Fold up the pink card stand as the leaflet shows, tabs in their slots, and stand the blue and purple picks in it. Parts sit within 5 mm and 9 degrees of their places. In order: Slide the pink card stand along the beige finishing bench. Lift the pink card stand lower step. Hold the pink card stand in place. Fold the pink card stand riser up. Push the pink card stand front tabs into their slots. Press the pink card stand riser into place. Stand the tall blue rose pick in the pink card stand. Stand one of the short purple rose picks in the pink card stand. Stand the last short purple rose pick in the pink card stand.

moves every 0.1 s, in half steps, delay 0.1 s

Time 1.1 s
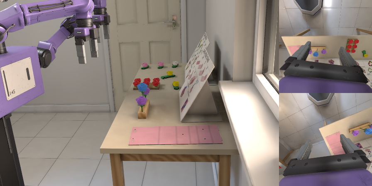C519 R444569565500600500531500595094e371528526 L447567664500600500531500595094e395553715

hold
B500500497
B500500488
B500500474
R499500497 L500500496 B500500461
B500500449
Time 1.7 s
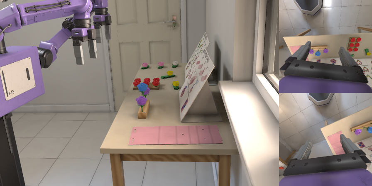C519 R442569560500600500536500593094e369528524 L450568658500600500536500593094e398553713

R498500495 B500500439
B500500431
L501498498 B500500425
R499500497 B500500421
B500500419
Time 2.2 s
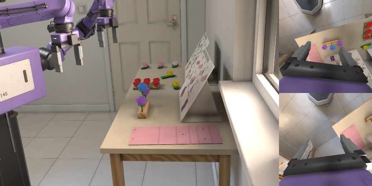C519 R429569534500600500557500582094e350528517 L459568628500600500557500582094e421553695

L499500497 B500500419
B500500422
B500500426
B500500433
B500500441
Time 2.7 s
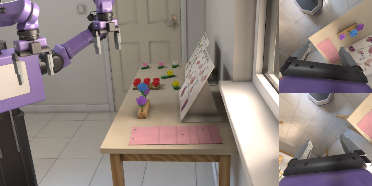C519 R404569507500600500579500562094e321528514 L461568587500600500579500562094e446553659

B500500452
R501498503 L500500504 B500500464
B500500477
B500500489
R503500503 L502500505 B505500498
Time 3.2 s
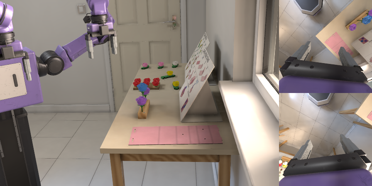C519 R392569499500600501585499552094e311528516 L458567572500600500585500552094e451553646

B515500501
B528500501
B540500500
B550500500
B558500500
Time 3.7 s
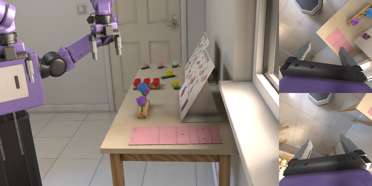C519 R399569489500600500585500552094e316528507 L464567562500600500585500552094e457553637

B564500500
B568500500
B569500500
B568500500
B564500500
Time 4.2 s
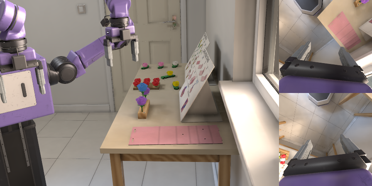C519 R419570456500600500585500552094e337528473 L484568530500600500585500552094e477553603

B559500500
B551500500
B541500500
B530500500
B518500500
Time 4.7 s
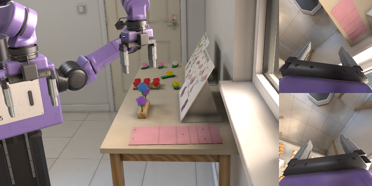C519 R432570435500600501585500552094e350528453 L497568508500600500585500552094e490553582

B507500501
B500500506
B499500513
B499500522
R504500500 B500500529
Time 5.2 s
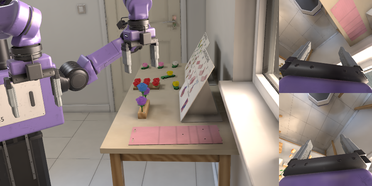C519 R435569437500600500584500555094e354528451 L498567512500600500584500555094e490553585

B500500537
L501500503 B500500544
B500500551
B500500557
B500500563
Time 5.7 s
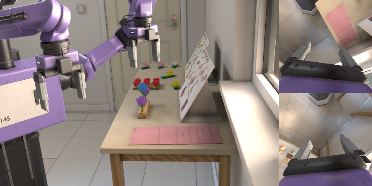C519 R451569449500600500574500568094e368528450 L501567534500600500574500568094e480553604

R502500501 B500500568
L499500502 B500500573
B500500578
B500500582
R499500502 B500500584
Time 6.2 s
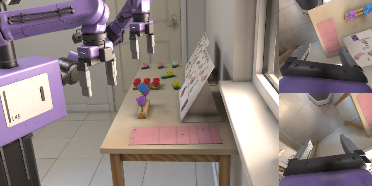C519 R470569471500600500556500583094e387528452 L498568565500600500556500583094e464553626

B500500586
B500500587
B500500588
L497498501 B500500588
B500500588
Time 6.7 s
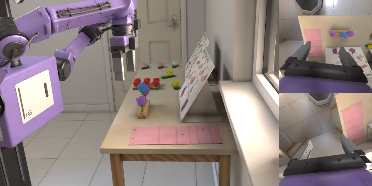C519 R486569506500600500527500596094e412528462 L484568604500600500527500596094e433553651

B500500587
B500500584
B500500581
B500500577
L501500498 B500500573
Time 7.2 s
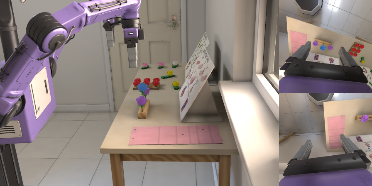C519 R490569546500600500495500600094e436528483 L456567638500600500495500600094e388553667

B500500568
B500500563
B500500557
B500500550
R500500496 B500500543
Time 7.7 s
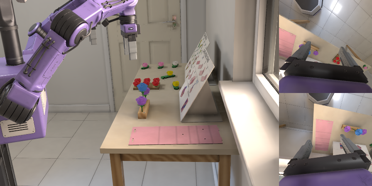C519 R486569571500600500475500597094e445528496 L434568654500600500475500597094e364553669

B500500536
L503498497 B500500528
B500500520
B500500512
R502500496 B500500506
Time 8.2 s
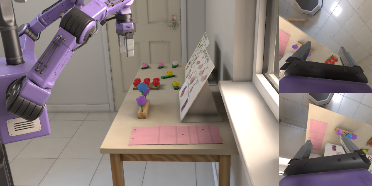C519 R481569583500600500464500593094e450528505 L421567660500600500464500593094e349553667

hold
L501500498
hold
hold
R503502499501500498460 L502502496
R519510491504502486460 L518516479501502498500
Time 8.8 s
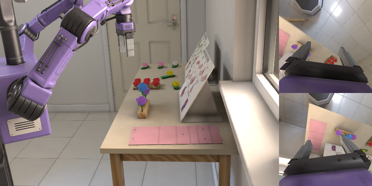C519 R481569583500600500464500593094e451528506 L421567661500600500464500593094e348553667

R544522480509506474460 L537536455499506497500
R579540465523510458475 L560558428500510496500
R604556452538514449500 L576574407500512496500
R618566445558518453500 L587582396501514494500
R614568443574522465500 L592588390500516491500e574496502
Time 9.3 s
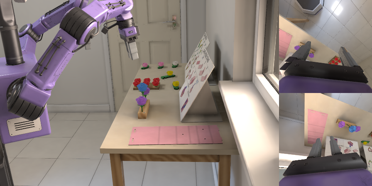C519 R494576578523597512469496595030e455528489 L430576650501600500468500595094e355554668

R604566447585524480500 L593588388500516491500e581494498
R591562452591526492500 L593590388498516490500e590492494
R579558454592528503500 L592590390500514491500e598490486
R572558451592530510500 L592590390500514491500e602492481
R570560445591530516500 L592590390500516491500
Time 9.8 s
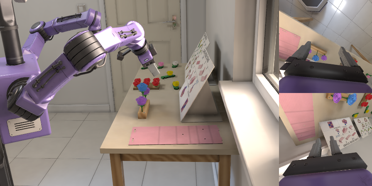C519 R514589568539574555483447583030e462547457 L448594628506600500478501598094e374551667

R569564441592528519500 L592590390500516491500
R567570436591528522500 L592590390500516491500e617506457
R565576430590526524500 L590590389500514491500e617516451
R560578423585524524500e479582447 L590590389498514490500e619524443
R557582420581518524500e484558467 L592590390500516491500e616530435
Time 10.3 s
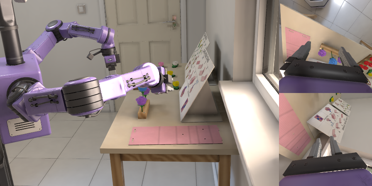C519 R526600558544540580504410543030e461566441 L464610609509600500487501599094e392551660

R554592410569510517500e495540487 L592590390500516491500e613536425
R546608404555496509500e509540504 L592590390500516491500e609542416
R537622400538480499500e522538520 L593590388500514491500e602552411
R529630399522468490500e534540537 L593590388500514489500e594556404
R520630400507458484500 L592590390502514490500e587564396
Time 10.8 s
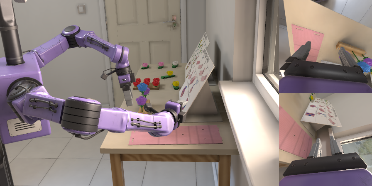C519 R537621539544504590515401497030e461578440 L484629585514599499498501600094e419560641

R514628403499456478500 L588586392502514490500e576566391
R509608419494458478500 L576574407501512492500
R507588435495466481500 L561558424501510492500
R503554462497478488500 L541538452
R499526482 L522520475500504496500
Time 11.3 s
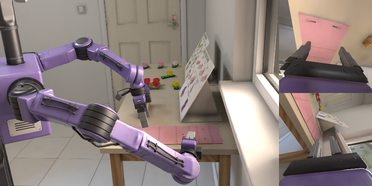C519 R541642522521500598503400499030e468587449 L499644568518598499506500600094e430570625

hold
hold
hold
hold
hold
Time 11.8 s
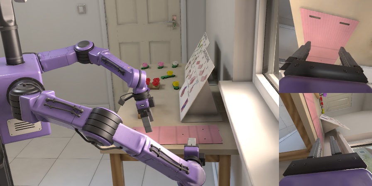C519 R540645520516500599500400500030e470591452 L502646564520598499508500600094e431572621

L500500500
hold
R499498502
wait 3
R504520500 L499516502500498500500
R509538500 L500534504
R512554503500502500500 L502548505500496500500e503526499
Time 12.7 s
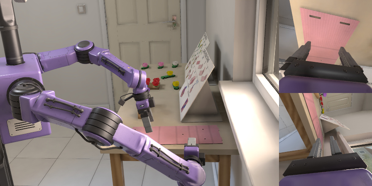C519 R541646520516500599500400500030e470592454 L502647564520598499507500600094e431573621

R513558506 L502550505e502530501
R511546514 L502536505
R510532522 L499524502
R508518526 L499512502
R508508527 L500510500
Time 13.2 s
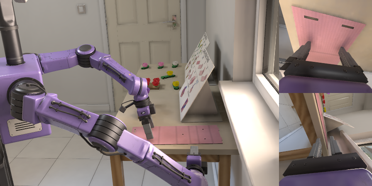C519 R543655522516500599500400500030e471600459 L502655565520598499506500600094e432577621

R505504528 L500508500
R506500527 L496508498
L482508486500506500500
L465508470500514500500
R501500503 L448508453500520500500
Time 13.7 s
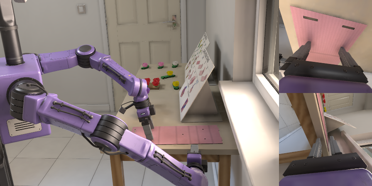C519 R544656527517500599500400500030e472601463 L501656565520598498507500600094e432577621

L441508446499524502500e500496500
L441508446501524503500e501502498
L447508453501522503500e501504498
L461508465501518503500e502504496
L473508477e502502496
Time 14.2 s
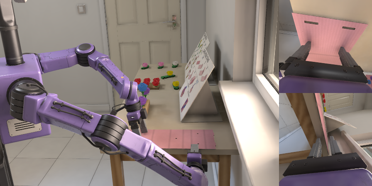C519 R544656528517500599500400500030e472601463 L491656555520598496521500598094e432576621

Le502502495
L492508492500502500500
hold
hold
hold
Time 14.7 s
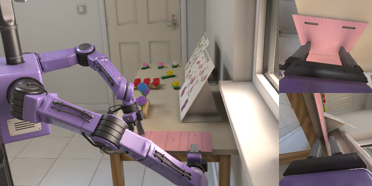C519 R544656528517500599500400500030e472601463 L489656553520598495525500597094e432575621

hold
hold
hold
R503502499
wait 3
R500500500
hold
hold
R499500502
R498502504500498500470
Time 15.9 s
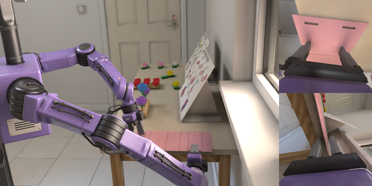C519 R544656527517500599500400500030e472601464 L489656553520598495525500597094e432575621

hold
R498502504
hold
R499500502501500503500
R499496502503500514500
R498492504504500530500
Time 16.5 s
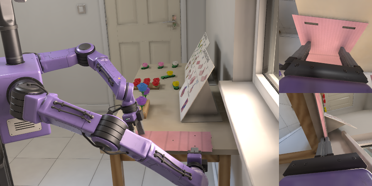C519 R544657528516500599501400500002e472602464 L489656553520598495524500597094e432575621

R497486503508500552500
R492484503511500570500
R489482504513500584500
R485482504515500591500
R481484505516500594500
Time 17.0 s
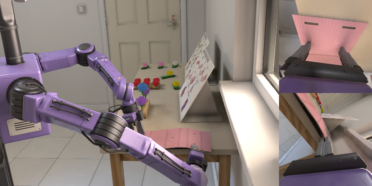C519 R543653528516500599537407494003e472597461 L489656553520598495524500597094e432575621

R478488506517500597500
R476490505517500597500
R473492506517498597500
R473492506516498594500
R473494506515498590500
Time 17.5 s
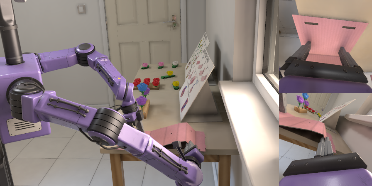C519 R539650529517500599584447486003e472592457 L489656553520598495524500597094e432575621

R478496506514498578500
R483500504511498559500
R492500503504498526500
R502502501500500491500
R511506500494500458500
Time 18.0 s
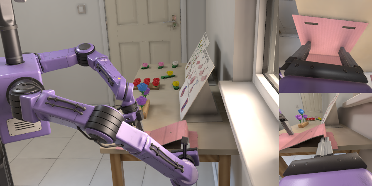C519 R536649529516500599598485484003e471590455 L489656553520598495524500597094e432575621

R516508498490500437500
R520510498488500423500
R523512497487500416500
R523514497485500415500
R520514498486500417500
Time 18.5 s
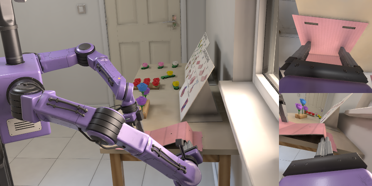C519 R540651529516500599581442487002e472594458 L489656553519598495524500597094e432575621

R518514499487500429500
R513512499492500444500
R509508500494500465500
R504504500497500481520
hold
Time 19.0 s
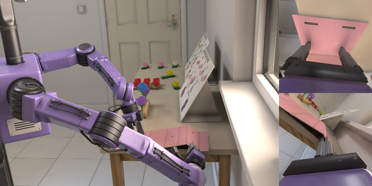C519 R542653528516500599552415491002e472597460 L489656553519598495524500597094e432575621

R502500501
hold
R502500496 L498504499
R497500477500500504500 L494486499501500503500
R492500459502500516500 L484468502502500505500
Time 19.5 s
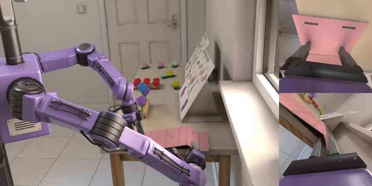C519 R543653528516500599550414492022e472598460 L488656553519598495524500597094e432575621

R485498460507500540500 L464464508504500511500
R483494475512500568500 L443474515504500517500
R479494493517500597500e497480486 L427494518506500522500e491486520
R480494500519500617500 L423504521507498525500
R478494506520500629500 L426508520507498525500
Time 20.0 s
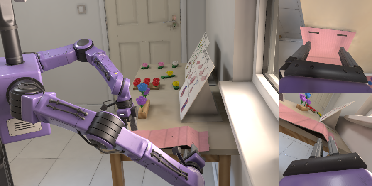C519 R539652523516500599583446486022e471594456 L478652556509600498524500597094e430570624

R478494506521500631500 L436506518506498522500
R475492502522500634500 L454504510504498517500
R478492501522500630500
R480494502520500620500
R481494503517500606500
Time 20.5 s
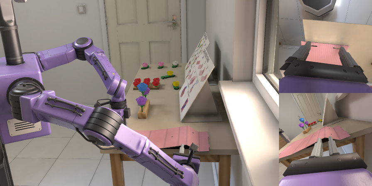C519 R535651524516500599593533485022e470591453 L470652558498600500523500597094e429569625

R486496503514500583500
R488496501510500561500
R493498501506500537500 L497500501
L497500503
hold
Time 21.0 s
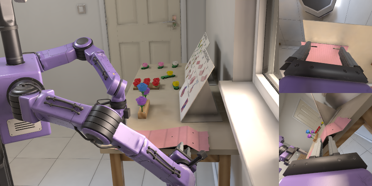C519 R533650524516500599571569488022e469589451 L469652558498600500523500597094e429569626

L497500501
hold
hold
R499500502501500512500 L497514501
R499500502504500526500 L496524500e504520502
R496502505509500545500 L496528500e504522502
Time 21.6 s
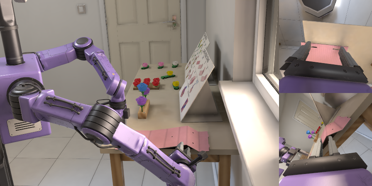C519 R533650524516500599567573489022e469589451 L469654558498600500523500597094e429570626

R496502505511500559500 L497522501e503514499
R495502507511500570500 L499518502e501508498
R495500507512498573500 L500514500e502504495
R496500509510498563500 L500516500502500501500e502508496
R500504515508498547500 L500520500e504514495
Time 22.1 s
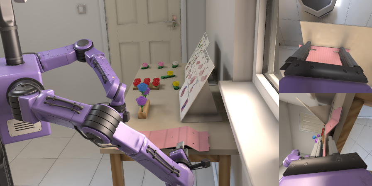C519 R532650525516500599530595495022e470588452 L469656558499600500523500597094e430571626

R504504526504500530500 Le504514495
R508504532
R508502527
R505502518499500502478
R504502506500500500500
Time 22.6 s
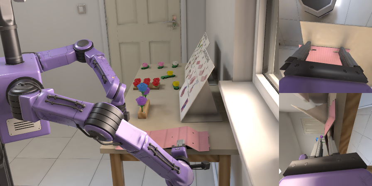C519 R532650530515500599517598497005e471589455 L469656558499600500523500597094e430572626

hold
hold
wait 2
R502500501497500486500
R500496500497500468500
R497494501492500444500
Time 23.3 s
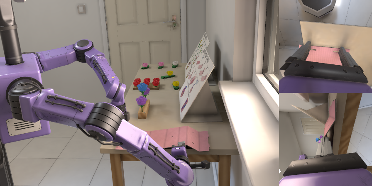C519 R532650530515500599521598497002e471589455 L469656558499600500523500597094e430572626

R497490501488500427500
R495490502487500416500
R493490501485500409500
R490490502484500406500
R490490502485500404500
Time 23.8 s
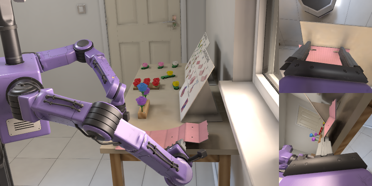C519 R531648530516500599566575489002e470587452 L469656558499600500523500597094e430572626

R488490503485500404500e493488486
R486492503485500404500
R486494503485500404500
R483494504485498404500
R481492505485498404500
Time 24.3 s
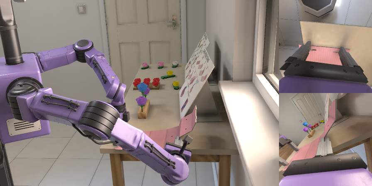C519 R529646531516500599596524484002e469585450 L469656558499600500523500597094e430572626

R479490504485498404500
R474488504485498404500
R471486507485498404500
R466486507485498404500
R462488507484498406500
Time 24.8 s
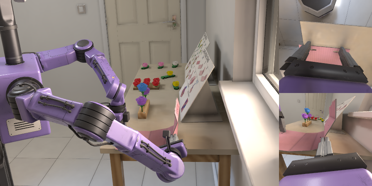C519 R524642531517500599587453485002e465584444 L469656558499600500523500597094e430572626

R457490508483498405500
R457494509484498406500
R457498508484498406500
R457500508484498406500
R457504508484498406500
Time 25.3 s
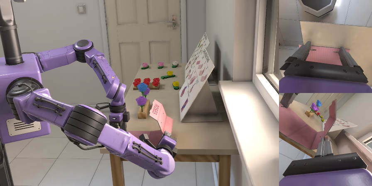C519 R516640532517500599540408493002e460583438 L469656558499600500523500597094e430572626

R457506508483498403500
R457508508483498403500
R459508508483498403500
R459506508485498404500
R457502509485498404500
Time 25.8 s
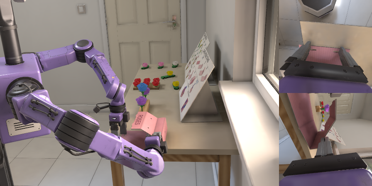C519 R507640534516500599475403504002e455585434 L469656558499600500523500597094e430572626

R455496509484498406500
R450490509483498403500
R448492510483498403500
R445498511483498405500
R450502511485498409500
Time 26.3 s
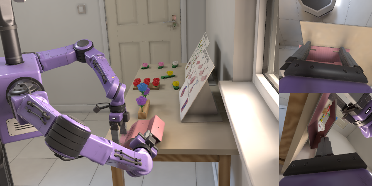C519 R498639535516500599422439513002e450586429 L469656558499600501523500597094e430572626

R455506509485498415500
R459512508486498417500 L499522502504500502500
R464514508486500422500 L499520502506500501500
R469516506488500432500 L499520502509500500500
R480514506489500445500 L499520502511500500500
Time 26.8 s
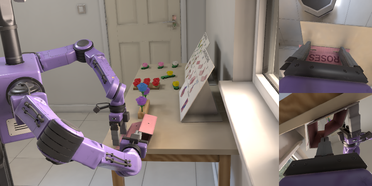C519 R490640537516499599402488516002e447587427 L469656558499600501523500597094e430572626

R489510504492498464500 L499520502513498501500
L499522502511496500500
R497508503 L499522502
R497508503
R494510504
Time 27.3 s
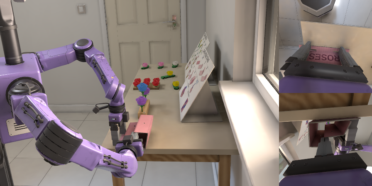C519 R487641537516499599402513516002e447588427 L468656558500600503521498598093e430571624

hold
hold
R498508504
hold
hold
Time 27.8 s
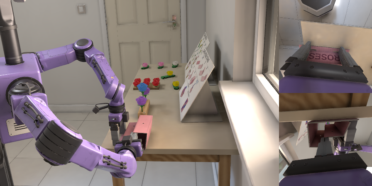C519 R486641537516499599402514516002e447588427 L468656558500600503521498598093e430571624

hold
R497508503 L499522502508498501500
R494510504498500499500 L499522502508496501500
R491510505498500504500
R489508504499500506500
R487506505500498511500
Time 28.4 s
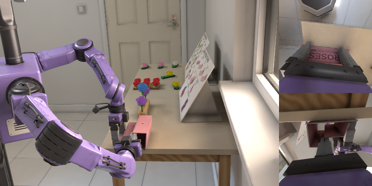C519 R485642537516499599402514516002e447588427 L468656558499600503520498598093e430571624

R487506505501498513500
R489506504500498515500 L499522502508496501500
R491506505501500513500 L497522501508494501500
R491506505499498513500 L497522503508492501500
R493506506500498511500 L497522503508492501500
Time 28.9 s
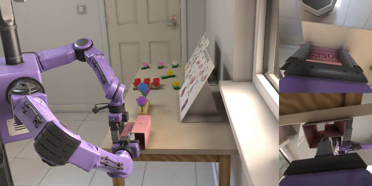C519 R483642537516499599402506516002e446588426 L468656558499600502517498598093e430570624

R496510505498498505500 L497522501508494501500
R496512505499498502500 L497522501508494501500
R496512505 L498522504
L498522504509496500500
hold
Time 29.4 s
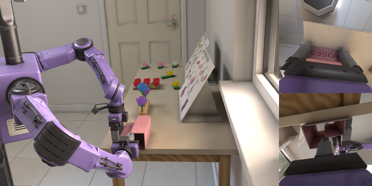C519 R483642537517499599401505517002e446588426 L467656557499600502514498599093e430570624

R496512505 L500522504
hold
hold
R497508503497498501516 L500510504
R499506502 L497494507
R504496500 L492464514e492472503
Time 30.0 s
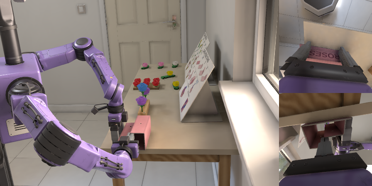C519 R482643538516500599401504516018e446588426 L467656558500600502514498599094e430569624

R506492492 L488434527e482456521
R499492473 L499410552503500497500e468448547
R493494456501500503500 L516404579500500496500e459452565
R491498450502498516500 L533406600498500495500e452460575
R492498459504496537500 L542410608496500494500e447466575
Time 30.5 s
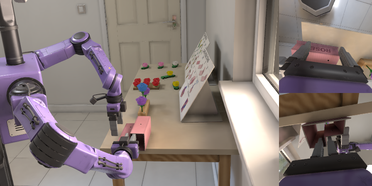C519 R482641533516500599401504516018e440588423 L468643566501600505513495599094e424561633

R492498473505494563500 L546410610e447474571
R491496485507494584500 L545412611496500494500e448478564
R491492492507492604500 L545412611e448482558
R490492493509490615500 L545414611496500494481e452486551
R489490495508490621500 L547424617498500495500e458494545
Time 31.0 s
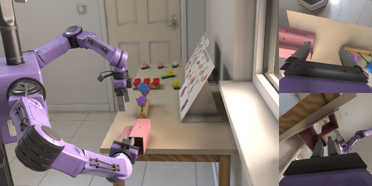C519 R481641529512503599408463512018e436588421 L476627586505600502513497599094e415557644

R489490495508490626500 L549438622498500495500e463502540
R489490495508490626500 L555460629498500495500e471512536
R490492493509490628540 L557478634498500495500e480522531
R490492493507490630540 L559492635498500495500e489530526
R489490495503490628540 L558498632
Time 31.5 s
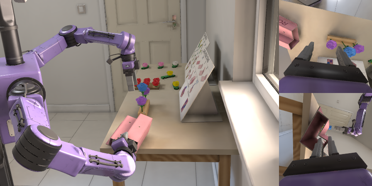C519 R478638528502502600474404502047e435587420 L487615612509600500514499599075e408559653

R489490495499492628534 L551502618499500497500
R489490495495494627500 L541502596499500497500
R489490495492494628500 L526502560
R489492495492494628500 L513500530
R489492495493494626500
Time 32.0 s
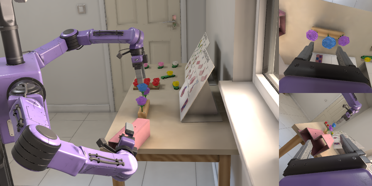C519 R476636527495502600557418505094e434587420 L495615632510599498514501599075e408562654

R489492495493494621500
R489492495494494609500 L502500501
R490492498494494593500
R492494499496496575500
R495496498498498556500
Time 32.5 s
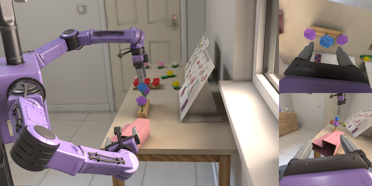C519 R474635526490501599598480510094e434587420 L496615633510599498514500599075e409562654

R496498498498498534500 L499500502
L501500503
hold
L501500503
hold
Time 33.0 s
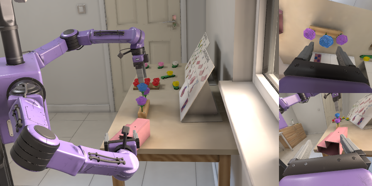C519 R474634526488500599599500512094e434587420 L496615633510599498513500599075e409562654

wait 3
L499500502
hold
hold
L496524500
L493546501
L493564501e496530514
L495564502
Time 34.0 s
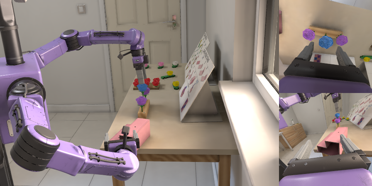C519 R474634526488500599599500512094e434587420 L496617633510599499514500599075e408563654

L497548501
hold
R500500500
hold
hold
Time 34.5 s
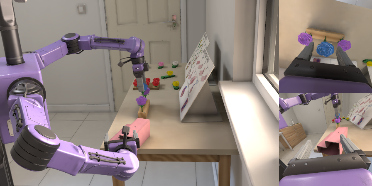C519 R474634526488500599599500512094e434587420 L495626634510599498514500599075e408567656

L500500500500500500468
hold
hold
hold
L500488500
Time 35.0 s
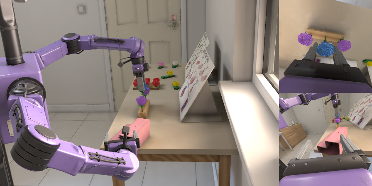C519 R474634526488500599599500512094e434587420 L495626634510599499514500599052e408567656

L500466500
L500436500
L500402500e493464490
L500378496e496454483
L499364488e497448477
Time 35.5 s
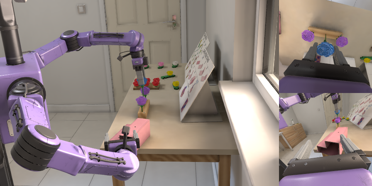C519 R474634526488500599599500512094e434587420 L495613634511599498513500599052e408562655

L496376463500504500500e504446471
L493406427500508500500e508452466
L491442391500510500500e513462464
L488472368500512500500e519472462
L487492359500514500500e524478460
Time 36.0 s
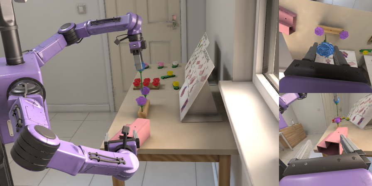C519 R474634526488500599599500512094e434587420 L494596622511599498517500599052e409554650

L485500354500514500500e528482456
L485504354500514500500e531484450
L486504352498514499500e533484445
L486504352498514499500e536486437
L486504352498514499500e537488431
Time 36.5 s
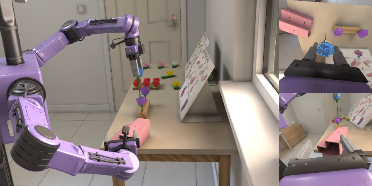C519 R474634526488500599599500512094e434587420 L492596593511599498526500596052e414550641

L485504354500514500500e535490424
L485504354500514500500e535494419
L485504354500514500500
L486502352498514499500
L486510367498512499500
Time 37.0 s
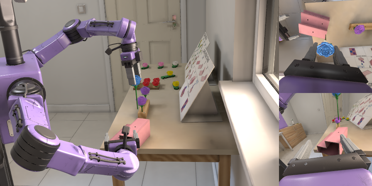C519 R474634526488500599599500512094e434587420 L489597564510599497535499594052e421548625

L489520395498510499500e522510431
L493526431
L496528463498504499500
L497522486
L499518497
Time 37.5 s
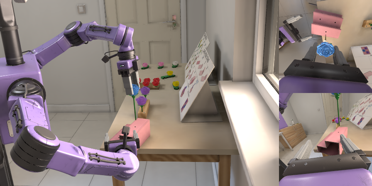C519 R474634526488500599599500512094e434587420 L487601547510599495541500591052e426549612

L500512500
L500510500
hold
hold
hold
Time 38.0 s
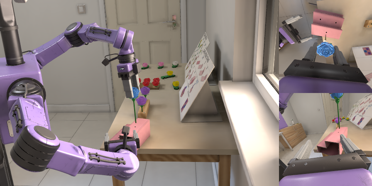C519 R474634526488500599599500512094e434587420 L487603547510599495541500591052e426550612

hold
L499502502
L496506505
L493508506
L492510508
L493510506
L496512505
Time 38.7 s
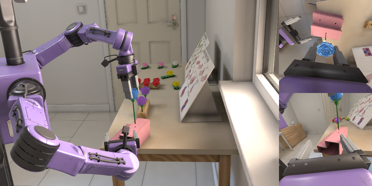C519 R474634526488500599599500512094e434587420 L486604548510599495541500591052e426550614

L497514503
L499516502
L500516500
L500516500
L500516500
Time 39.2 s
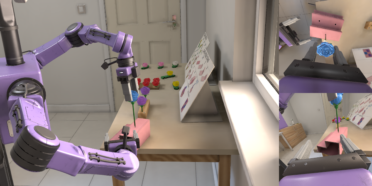C519 R474634526488500599599500512094e434587420 L486607548510599495541500591052e426551615

L500514500
L500510500
hold
hold
hold
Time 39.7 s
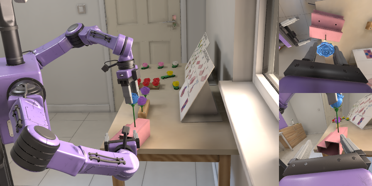C519 R474634526488500599599500512094e434587420 L486609548510599495541500591052e426551615

L500504500
L500520500502500501500e508516501
L503540499501500503500
L503558499503500503500
L503568497503500503500
L503568497503500503500
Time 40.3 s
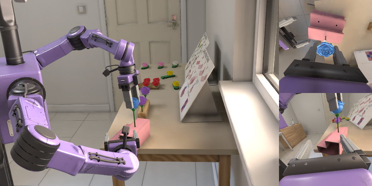C519 R474634526488500599599500512094e434587420 L486617548509600497541500591052e428555614

L503562497
L503546499501500503500
L500532500
hold
L499508502500500500516
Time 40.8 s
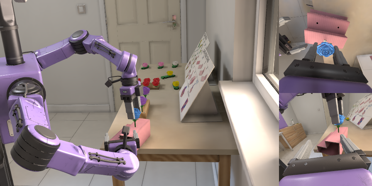C519 R474634526488500599599500512094e434587420 L487626547507600497541499591052e430559613

Le503508503
L500500500
hold
L500494500
L500470500
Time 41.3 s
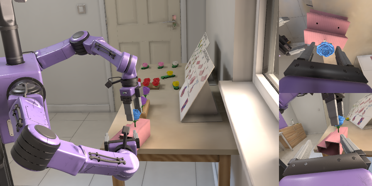C519 R474634526488500599599500512094e434587420 L487626547507600497541500591068e430560613

L500442504
L508426527
L516428557e483476534
L525450592e482490556
L531474618500498500507e482504571
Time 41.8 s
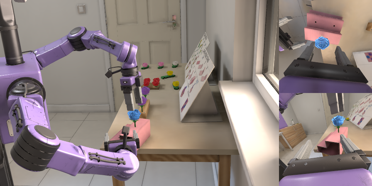C519 R474634525488500599599500512094e434587420 L489615554507600497541499591068e428555617

L529496633500496500500e479508578
L525510638500492500500e476512581
L516522638501486498500e470512583
L509530639501480498500e465516585
L505536639499476497500e461520585
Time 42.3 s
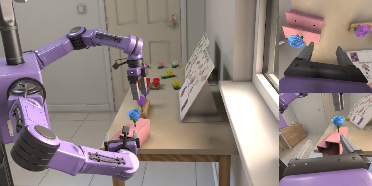C519 R474634526488500599599500512094e434587420 L494616581508600498535499594075e422557633

L501538638499476497500e458522580
L499540637499476497500e459524574
L499538633499476497500e460524566
L499534617498478499500
L500528594498480499500
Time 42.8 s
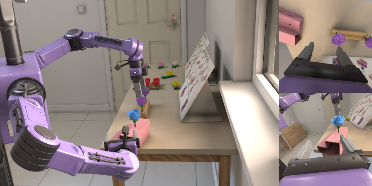C519 R474634526488500599599500512094e434587420 L494623605510599498521500598075e416561646

L501518562
L500510535
hold
hold
hold
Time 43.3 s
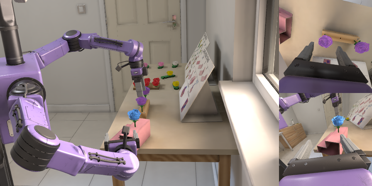C519 R474634526488500599599500512094e434587420 L494626615511599498514501599075e412563651

hold
L498524499
L498548499
L498566499e507532505
L500564500e507530503
L499546502e505522502
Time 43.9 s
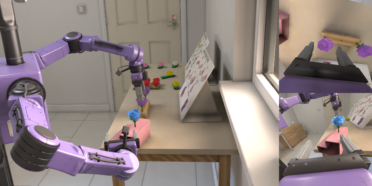C519 R474634526488500599599500512094e434587420 L494634615511599498514501599075e413567652

Le501512503
hold
hold
hold
L500500500500500500468
hold
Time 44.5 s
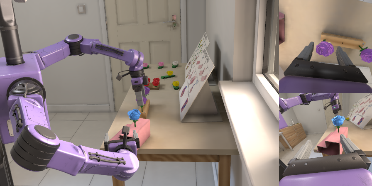C519 R474634526488500599599500512094e434587420 L494637615511599498514501599075e413568652

hold
hold
L500496500
L500476500500500500500
L501450498
L499412493e493464495
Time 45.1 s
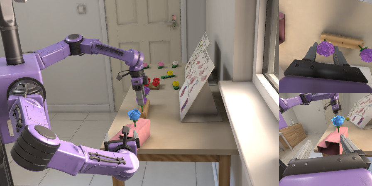C519 R474634526488500599599500512094e434587420 L494636615511599498514500599052e413567652

L495390482500504500500e493454490
L487402444500512500500e499456482
L480428406500522500500e510462472
L472462374500530500500e520472463
L470480358500532500500e531482455
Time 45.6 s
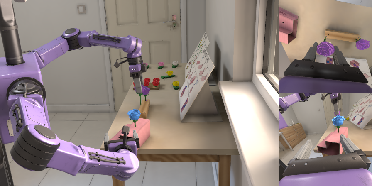C519 R474634526488500599599500512094e434587420 L492620609511599498518500598052e412560650

L466492352500532500500e533484449
L462496352500528500500e536486444
L457498354500520500500e533482440
L452500359500512500500e529480438
L455510382e526486446
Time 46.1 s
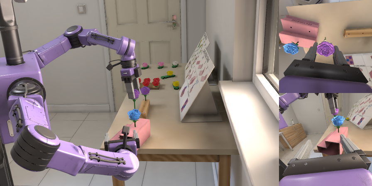C519 R474634526488500599599500512094e434587420 L485617578510599496538499592052e420555637

L465522410
L478528447497502501500
L489526475
L497520492
L498514499
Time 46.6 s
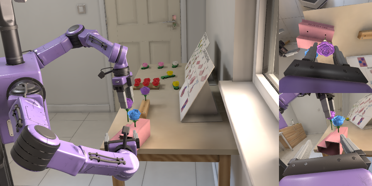C519 R474634526488500599599500512094e434587420 L479621563510599496540500592052e423555632

L500510500
L500508500
hold
hold
hold
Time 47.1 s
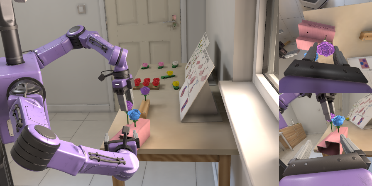C519 R474634526488500599599500512094e434587420 L479623563510599495540500592052e423556632

hold
L499502502
L500506504
L501510507
L502514505
L501514503
L500516500
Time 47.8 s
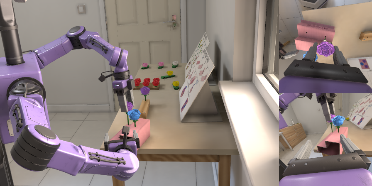C519 R474634526488500599599500512094e434587420 L480625564510599495540500592052e423557632

L498516499
L498516499
L500514500
L500514500
L500510500
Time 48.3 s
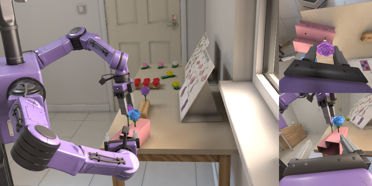C519 R474634526488500599599500512094e434587420 L479627564510599495540500592052e423558632

L500500500
hold
hold
hold
hold
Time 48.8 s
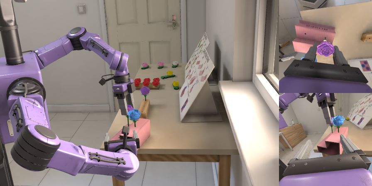C519 R474634526488500599599500512094e434587420 L479628564510599495540500592052e423558632

hold
L499498502
L501496503
L501494503
L499498502
L500504500
L500512500
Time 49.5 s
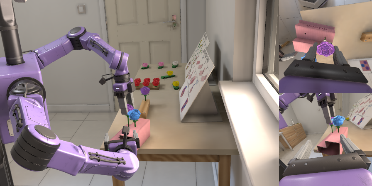C519 R474634526488500599599500512094e434587420 L479627564510599495540500592052e423557632

L500512500
L500500500
hold
hold
hold
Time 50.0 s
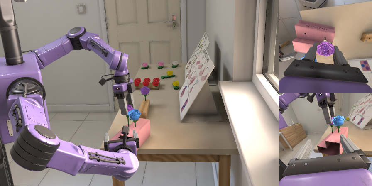C519 R474634526488500599599500512094e434587420 L480628564510599495540500592052e423557632

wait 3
L500498500
L500494500
L500496500
L500502500
L500508500
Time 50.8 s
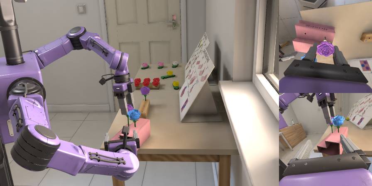C519 R474634526488500599599500512094e434587420 L480627564510599495540500592052e423557632

L500512500
L500510500
L500500500
hold
hold
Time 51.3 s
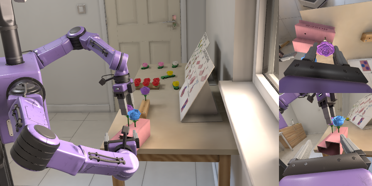C519 R474634526488500599599500512094e434587420 L480628564510599495540500592052e423557632

hold
hold
hold
L500488500
L500480500
L500476500
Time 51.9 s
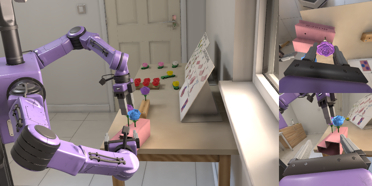C519 R474634526488500599599500512094e434587420 L480627564510599495540500592052e423556631

L500482500
L500488500
L500492500
L500492500
hold
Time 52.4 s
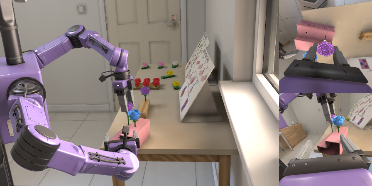C519 R474634526488500599599500512094e434587420 L480624564510599495540500592052e422555631

L500494500
hold
hold
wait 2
L500504500
L500508500
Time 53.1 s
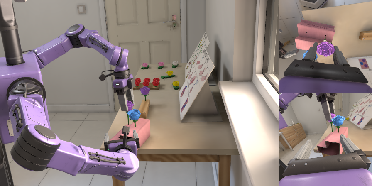C519 R474634526488500599599500512094e434587420 L480623564510599495540500592052e422554631

L498512499
L498514499
L498516499
L500516500
L500516500
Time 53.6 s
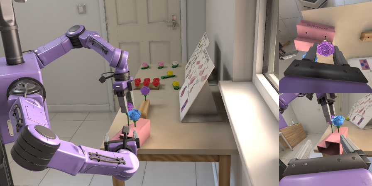C519 R474634526488500599599500512094e434587420 L480626563510599495540500592052e423555631

L500516500e504512502
L500516500e504512502
L500512500e504510502
Le502504501
hold
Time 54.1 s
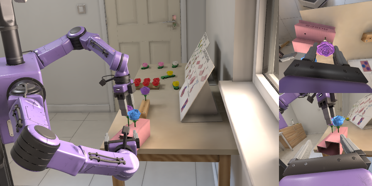C519 R474634526488500599599500512094e434587420 L480629563510599495540500592052e423557631

hold
hold
L498526499503500497500
L496548498504500495500
L496554498504500495500e511522494
L498542499
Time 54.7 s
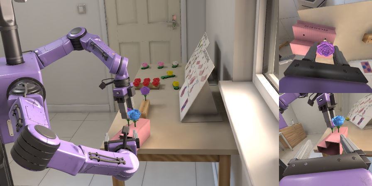C519 R474634526488500599599500512094e434587420 L479634563512599497540498592052e424559630

L498524499
L498512499501500498516
hold
L500500500
hold
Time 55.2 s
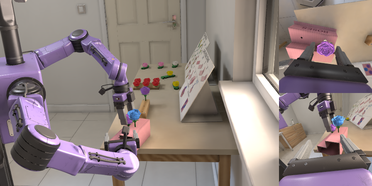C519 R474634526488500599599500512094e434587420 L479637563513599498540497592068e425560630

L501494503
L499470502
L502444505
L507426525e481472518
L516428553500500500507
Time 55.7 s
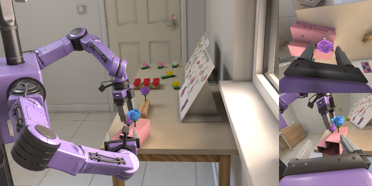C519 R474634526488500599599500512094e434587420 L479632564513599498540497592068e424558631

L524450589499498502500
L530474616499496502500
L530492631499492502500e462514566
L528500635499488502500e463520565
L527502638499486502500e462524562
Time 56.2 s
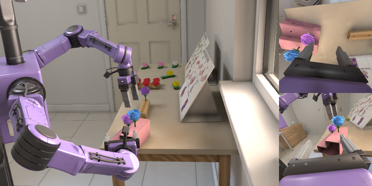C519 R474634526488500599599500512094e434587420 L485624585512599497537498593075e417557643

L527504638499486502500e463520556
L526504640500486500500e465520550
L525504638500486500500e467520545
L524504639500486500500e472522538
L525504638499486502500e476520531
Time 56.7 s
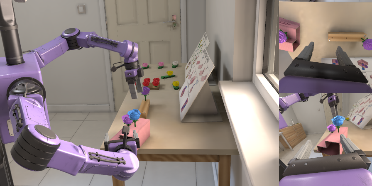C519 R474634526488500599599500512094e434587420 L490625612512599498528499596075e410561653

L525504638499484502500e481520524
L527504638499484502500e485522520
L526504640500484500500
L524504635500486500500
L520504618500488500500
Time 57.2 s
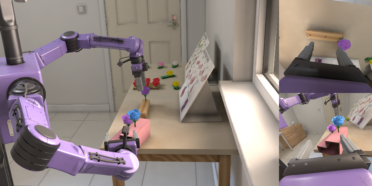C519 R474634526489500599599500511094e434587420 L495626640511599498518500598075e407566657

L516502594500490500500
L511500559
L507500534
hold
hold
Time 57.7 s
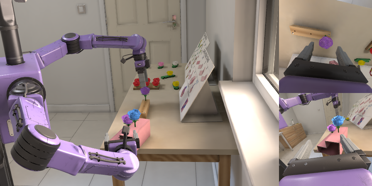C519 R474634526488500599599500512094e434587420 L498626652511599498514501599075e408567656

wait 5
L501498498
hold
hold
hold
L501524498
L503548497e506522501
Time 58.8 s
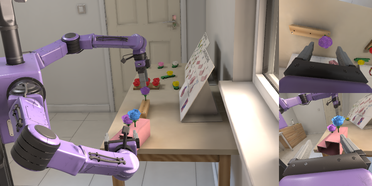C519 R474634526488500599599500512094e434587420 L498626652511599498514500599075e408567656

L503566497e508532501
L503564497e505532502
L503546499
hold
hold
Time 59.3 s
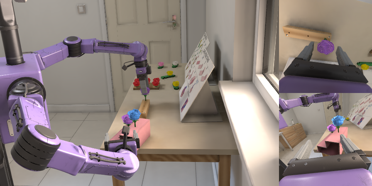C519 R474634526488500599599500512094e434587420 L499636652511599498514500599075e409572656

L498502499
hold
L499500502500500500468
L499500502
hold
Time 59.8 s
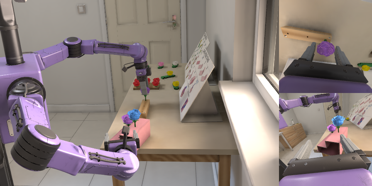C519 R474634526488500599599500512094e434587420 L498637652511599498514500599052e409572656

hold
L500488500
L500468500
L501438498
L497406497
L489398475502502501500e491454496
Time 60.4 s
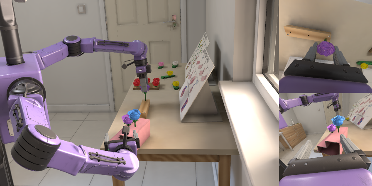C519 R474634526488500599599500512094e434587420 L499630652511599498514500599052e408569656

L477412442500504500500e481458503
L464440408500508500500e477464507
L455468384499510502500e477470507
L449486371499512502500e483472504
L447496366499512502500e489478500
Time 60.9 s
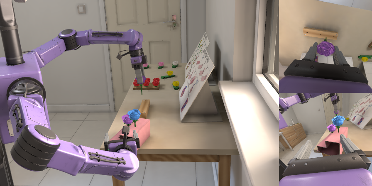C519 R474634526488500599599500512094e434587420 L492618635511599498518500598052e404561657

L446498365499512502500
L446500365499512502500
L446498365499512502500
L446500365499512502500e514476478
L446500365498514499500e518478473
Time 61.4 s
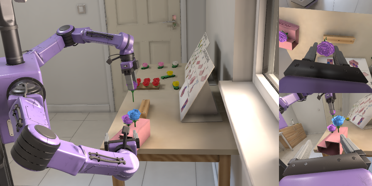C519 R474634526488500599599500512094e434587420 L483617612511599498525499597052e404557655

L446500365498514499500e523480468
L447500366498512499500e528478460
L447498366499512502500e532474451
L447500366499512502500e535474445
L447498366499512502500e535474439
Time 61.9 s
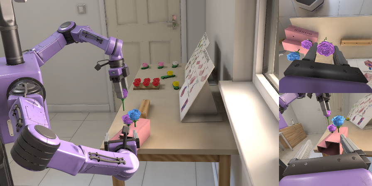C519 R474634526488500599599500512094e434587420 L471617582510599497534500594052e410551646

L453498364498512499500e539476430
L466500363498510499500e545480417
L488498362498508499500e551488402
L514500362e555498389
L528506377e551508393
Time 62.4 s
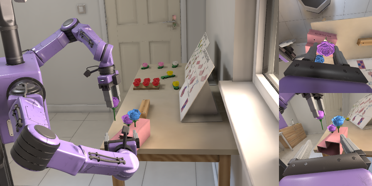C519 R474634526488500599599500512094e434587420 L466617558510599496540500592052e417547634

L530518402e541516411
L523526438
L514526469
L507522490
L503516497
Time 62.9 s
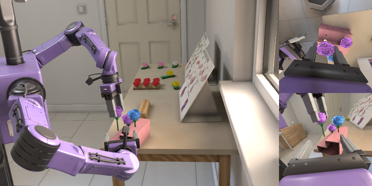C519 R474634526488500599599500512094e434587420 L470620542510599496540500591052e425550618

L500512500
L500510500
hold
hold
hold
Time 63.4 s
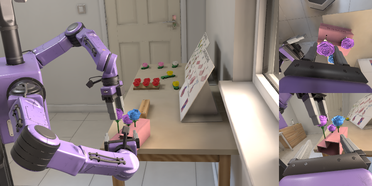C519 R474634526488500599599500512094e434587420 L470623542510599495540500591052e425551617

hold
L500502500
L501508503
L501512503
L501514503
L499514502
L499516502
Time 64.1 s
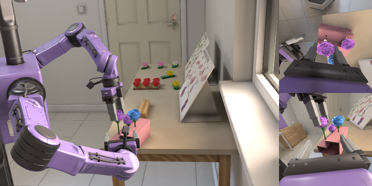C519 R474634526488500599599500512094e434587420 L470624542510599495540500591052e426551617

L499516502
L500516500
L500514500
L500514500e506512501
L500512500
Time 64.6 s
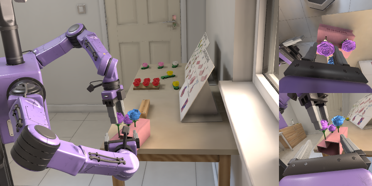C519 R474634526488500599599500512094e434587420 L470628542510599495540500591052e426552617

L500500500
hold
hold
hold
hold
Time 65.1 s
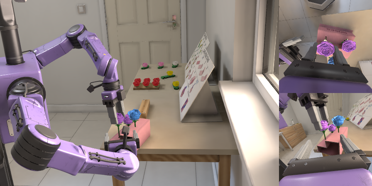C519 R474634526488500599599500512094e434587420 L470628542510599495540500591052e427553617

hold
hold
L500498500
L500496500
L499494502
L499498502
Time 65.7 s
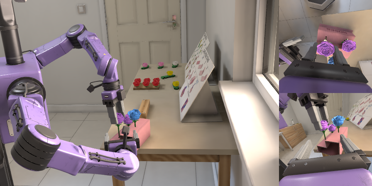C519 R474634526488500599599500512094e434587420 L470627542510599495540500591052e427553617

L499506502
L500512500
L498512499
L500500500
hold
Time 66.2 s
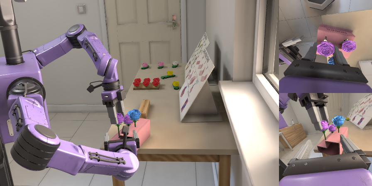C519 R474634526488500599599500512094e434586420 L470628543511599495540500592052e427553617

hold
L500500500
hold
hold
hold
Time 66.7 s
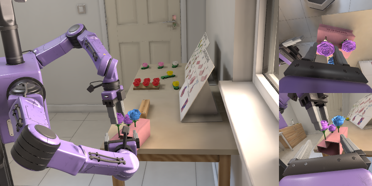C519 R474634526488500599599500512094e434587420 L470628543510599495540500591052e426553617

L500496500
L498494499
L498496499
L498504499
L500510500
L500514500
hold
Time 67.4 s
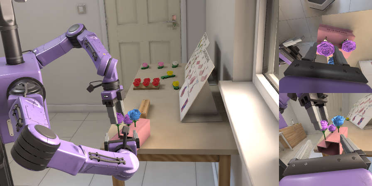C519 R474634526488500599599500512094e434587420 L470628542510599495540500591052e426552617

hold
hold
hold
L497524501499500497500
L497546503497500497500
L497552503e508524508
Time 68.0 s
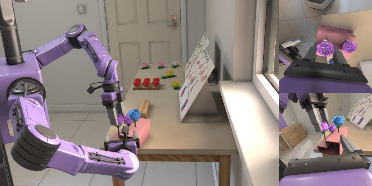C519 R474634526488500599599500512094e434587420 L470629542510599495540500591052e427553617

L497542501497500497500e508522508
L499524502
L499512502501500498516
hold
hold
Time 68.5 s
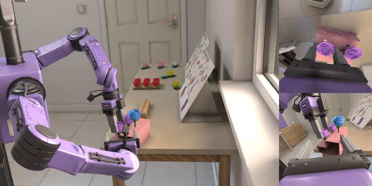C519 R474634526488500599599500512094e434586420 L470637543512599494540501592068e428556618

hold
R499498497 L500494500
R495492487 L500474500
R490484472 L497446501498500499526
R489480460 L493418510e479462519
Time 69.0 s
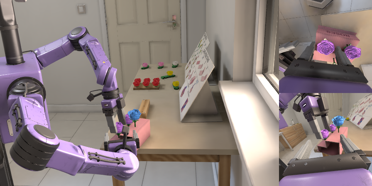C519 R473634524489500599599500511094e432586419 L470634543513599494540500592070e427555618

R487476455 L483400523e469454532
R485476454 L474398543e459452550
R484476456 L465406561e451454562
R486476457 L464424563e452462560
R487478459 L468440554e459472550
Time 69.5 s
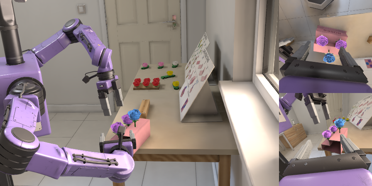C519 R471629515489500599599500511094e420586416 L465616551513599493540501592094e419546628

R491484470 L478462536
R495492482 L488478519
L494492508
hold
hold
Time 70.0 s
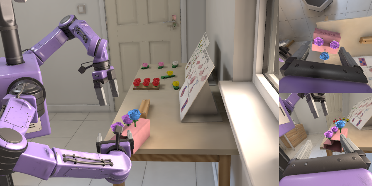C519 R470627511489500599599500511094e416585415 L462611555513599494540501591094e415543632

hold
hold
hold
hold
hold
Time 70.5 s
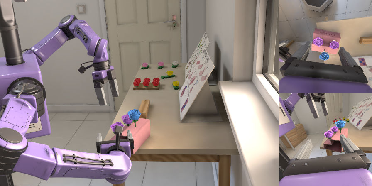C519 R470627511488500599599500512094e416585415 L462611555513599494540501592094e415543632

hold
hold
hold
hold
hold
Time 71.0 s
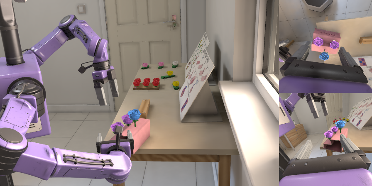C519 R470627511488500599599500512094e416585415 L462611555513599494540501592094e415543632

done
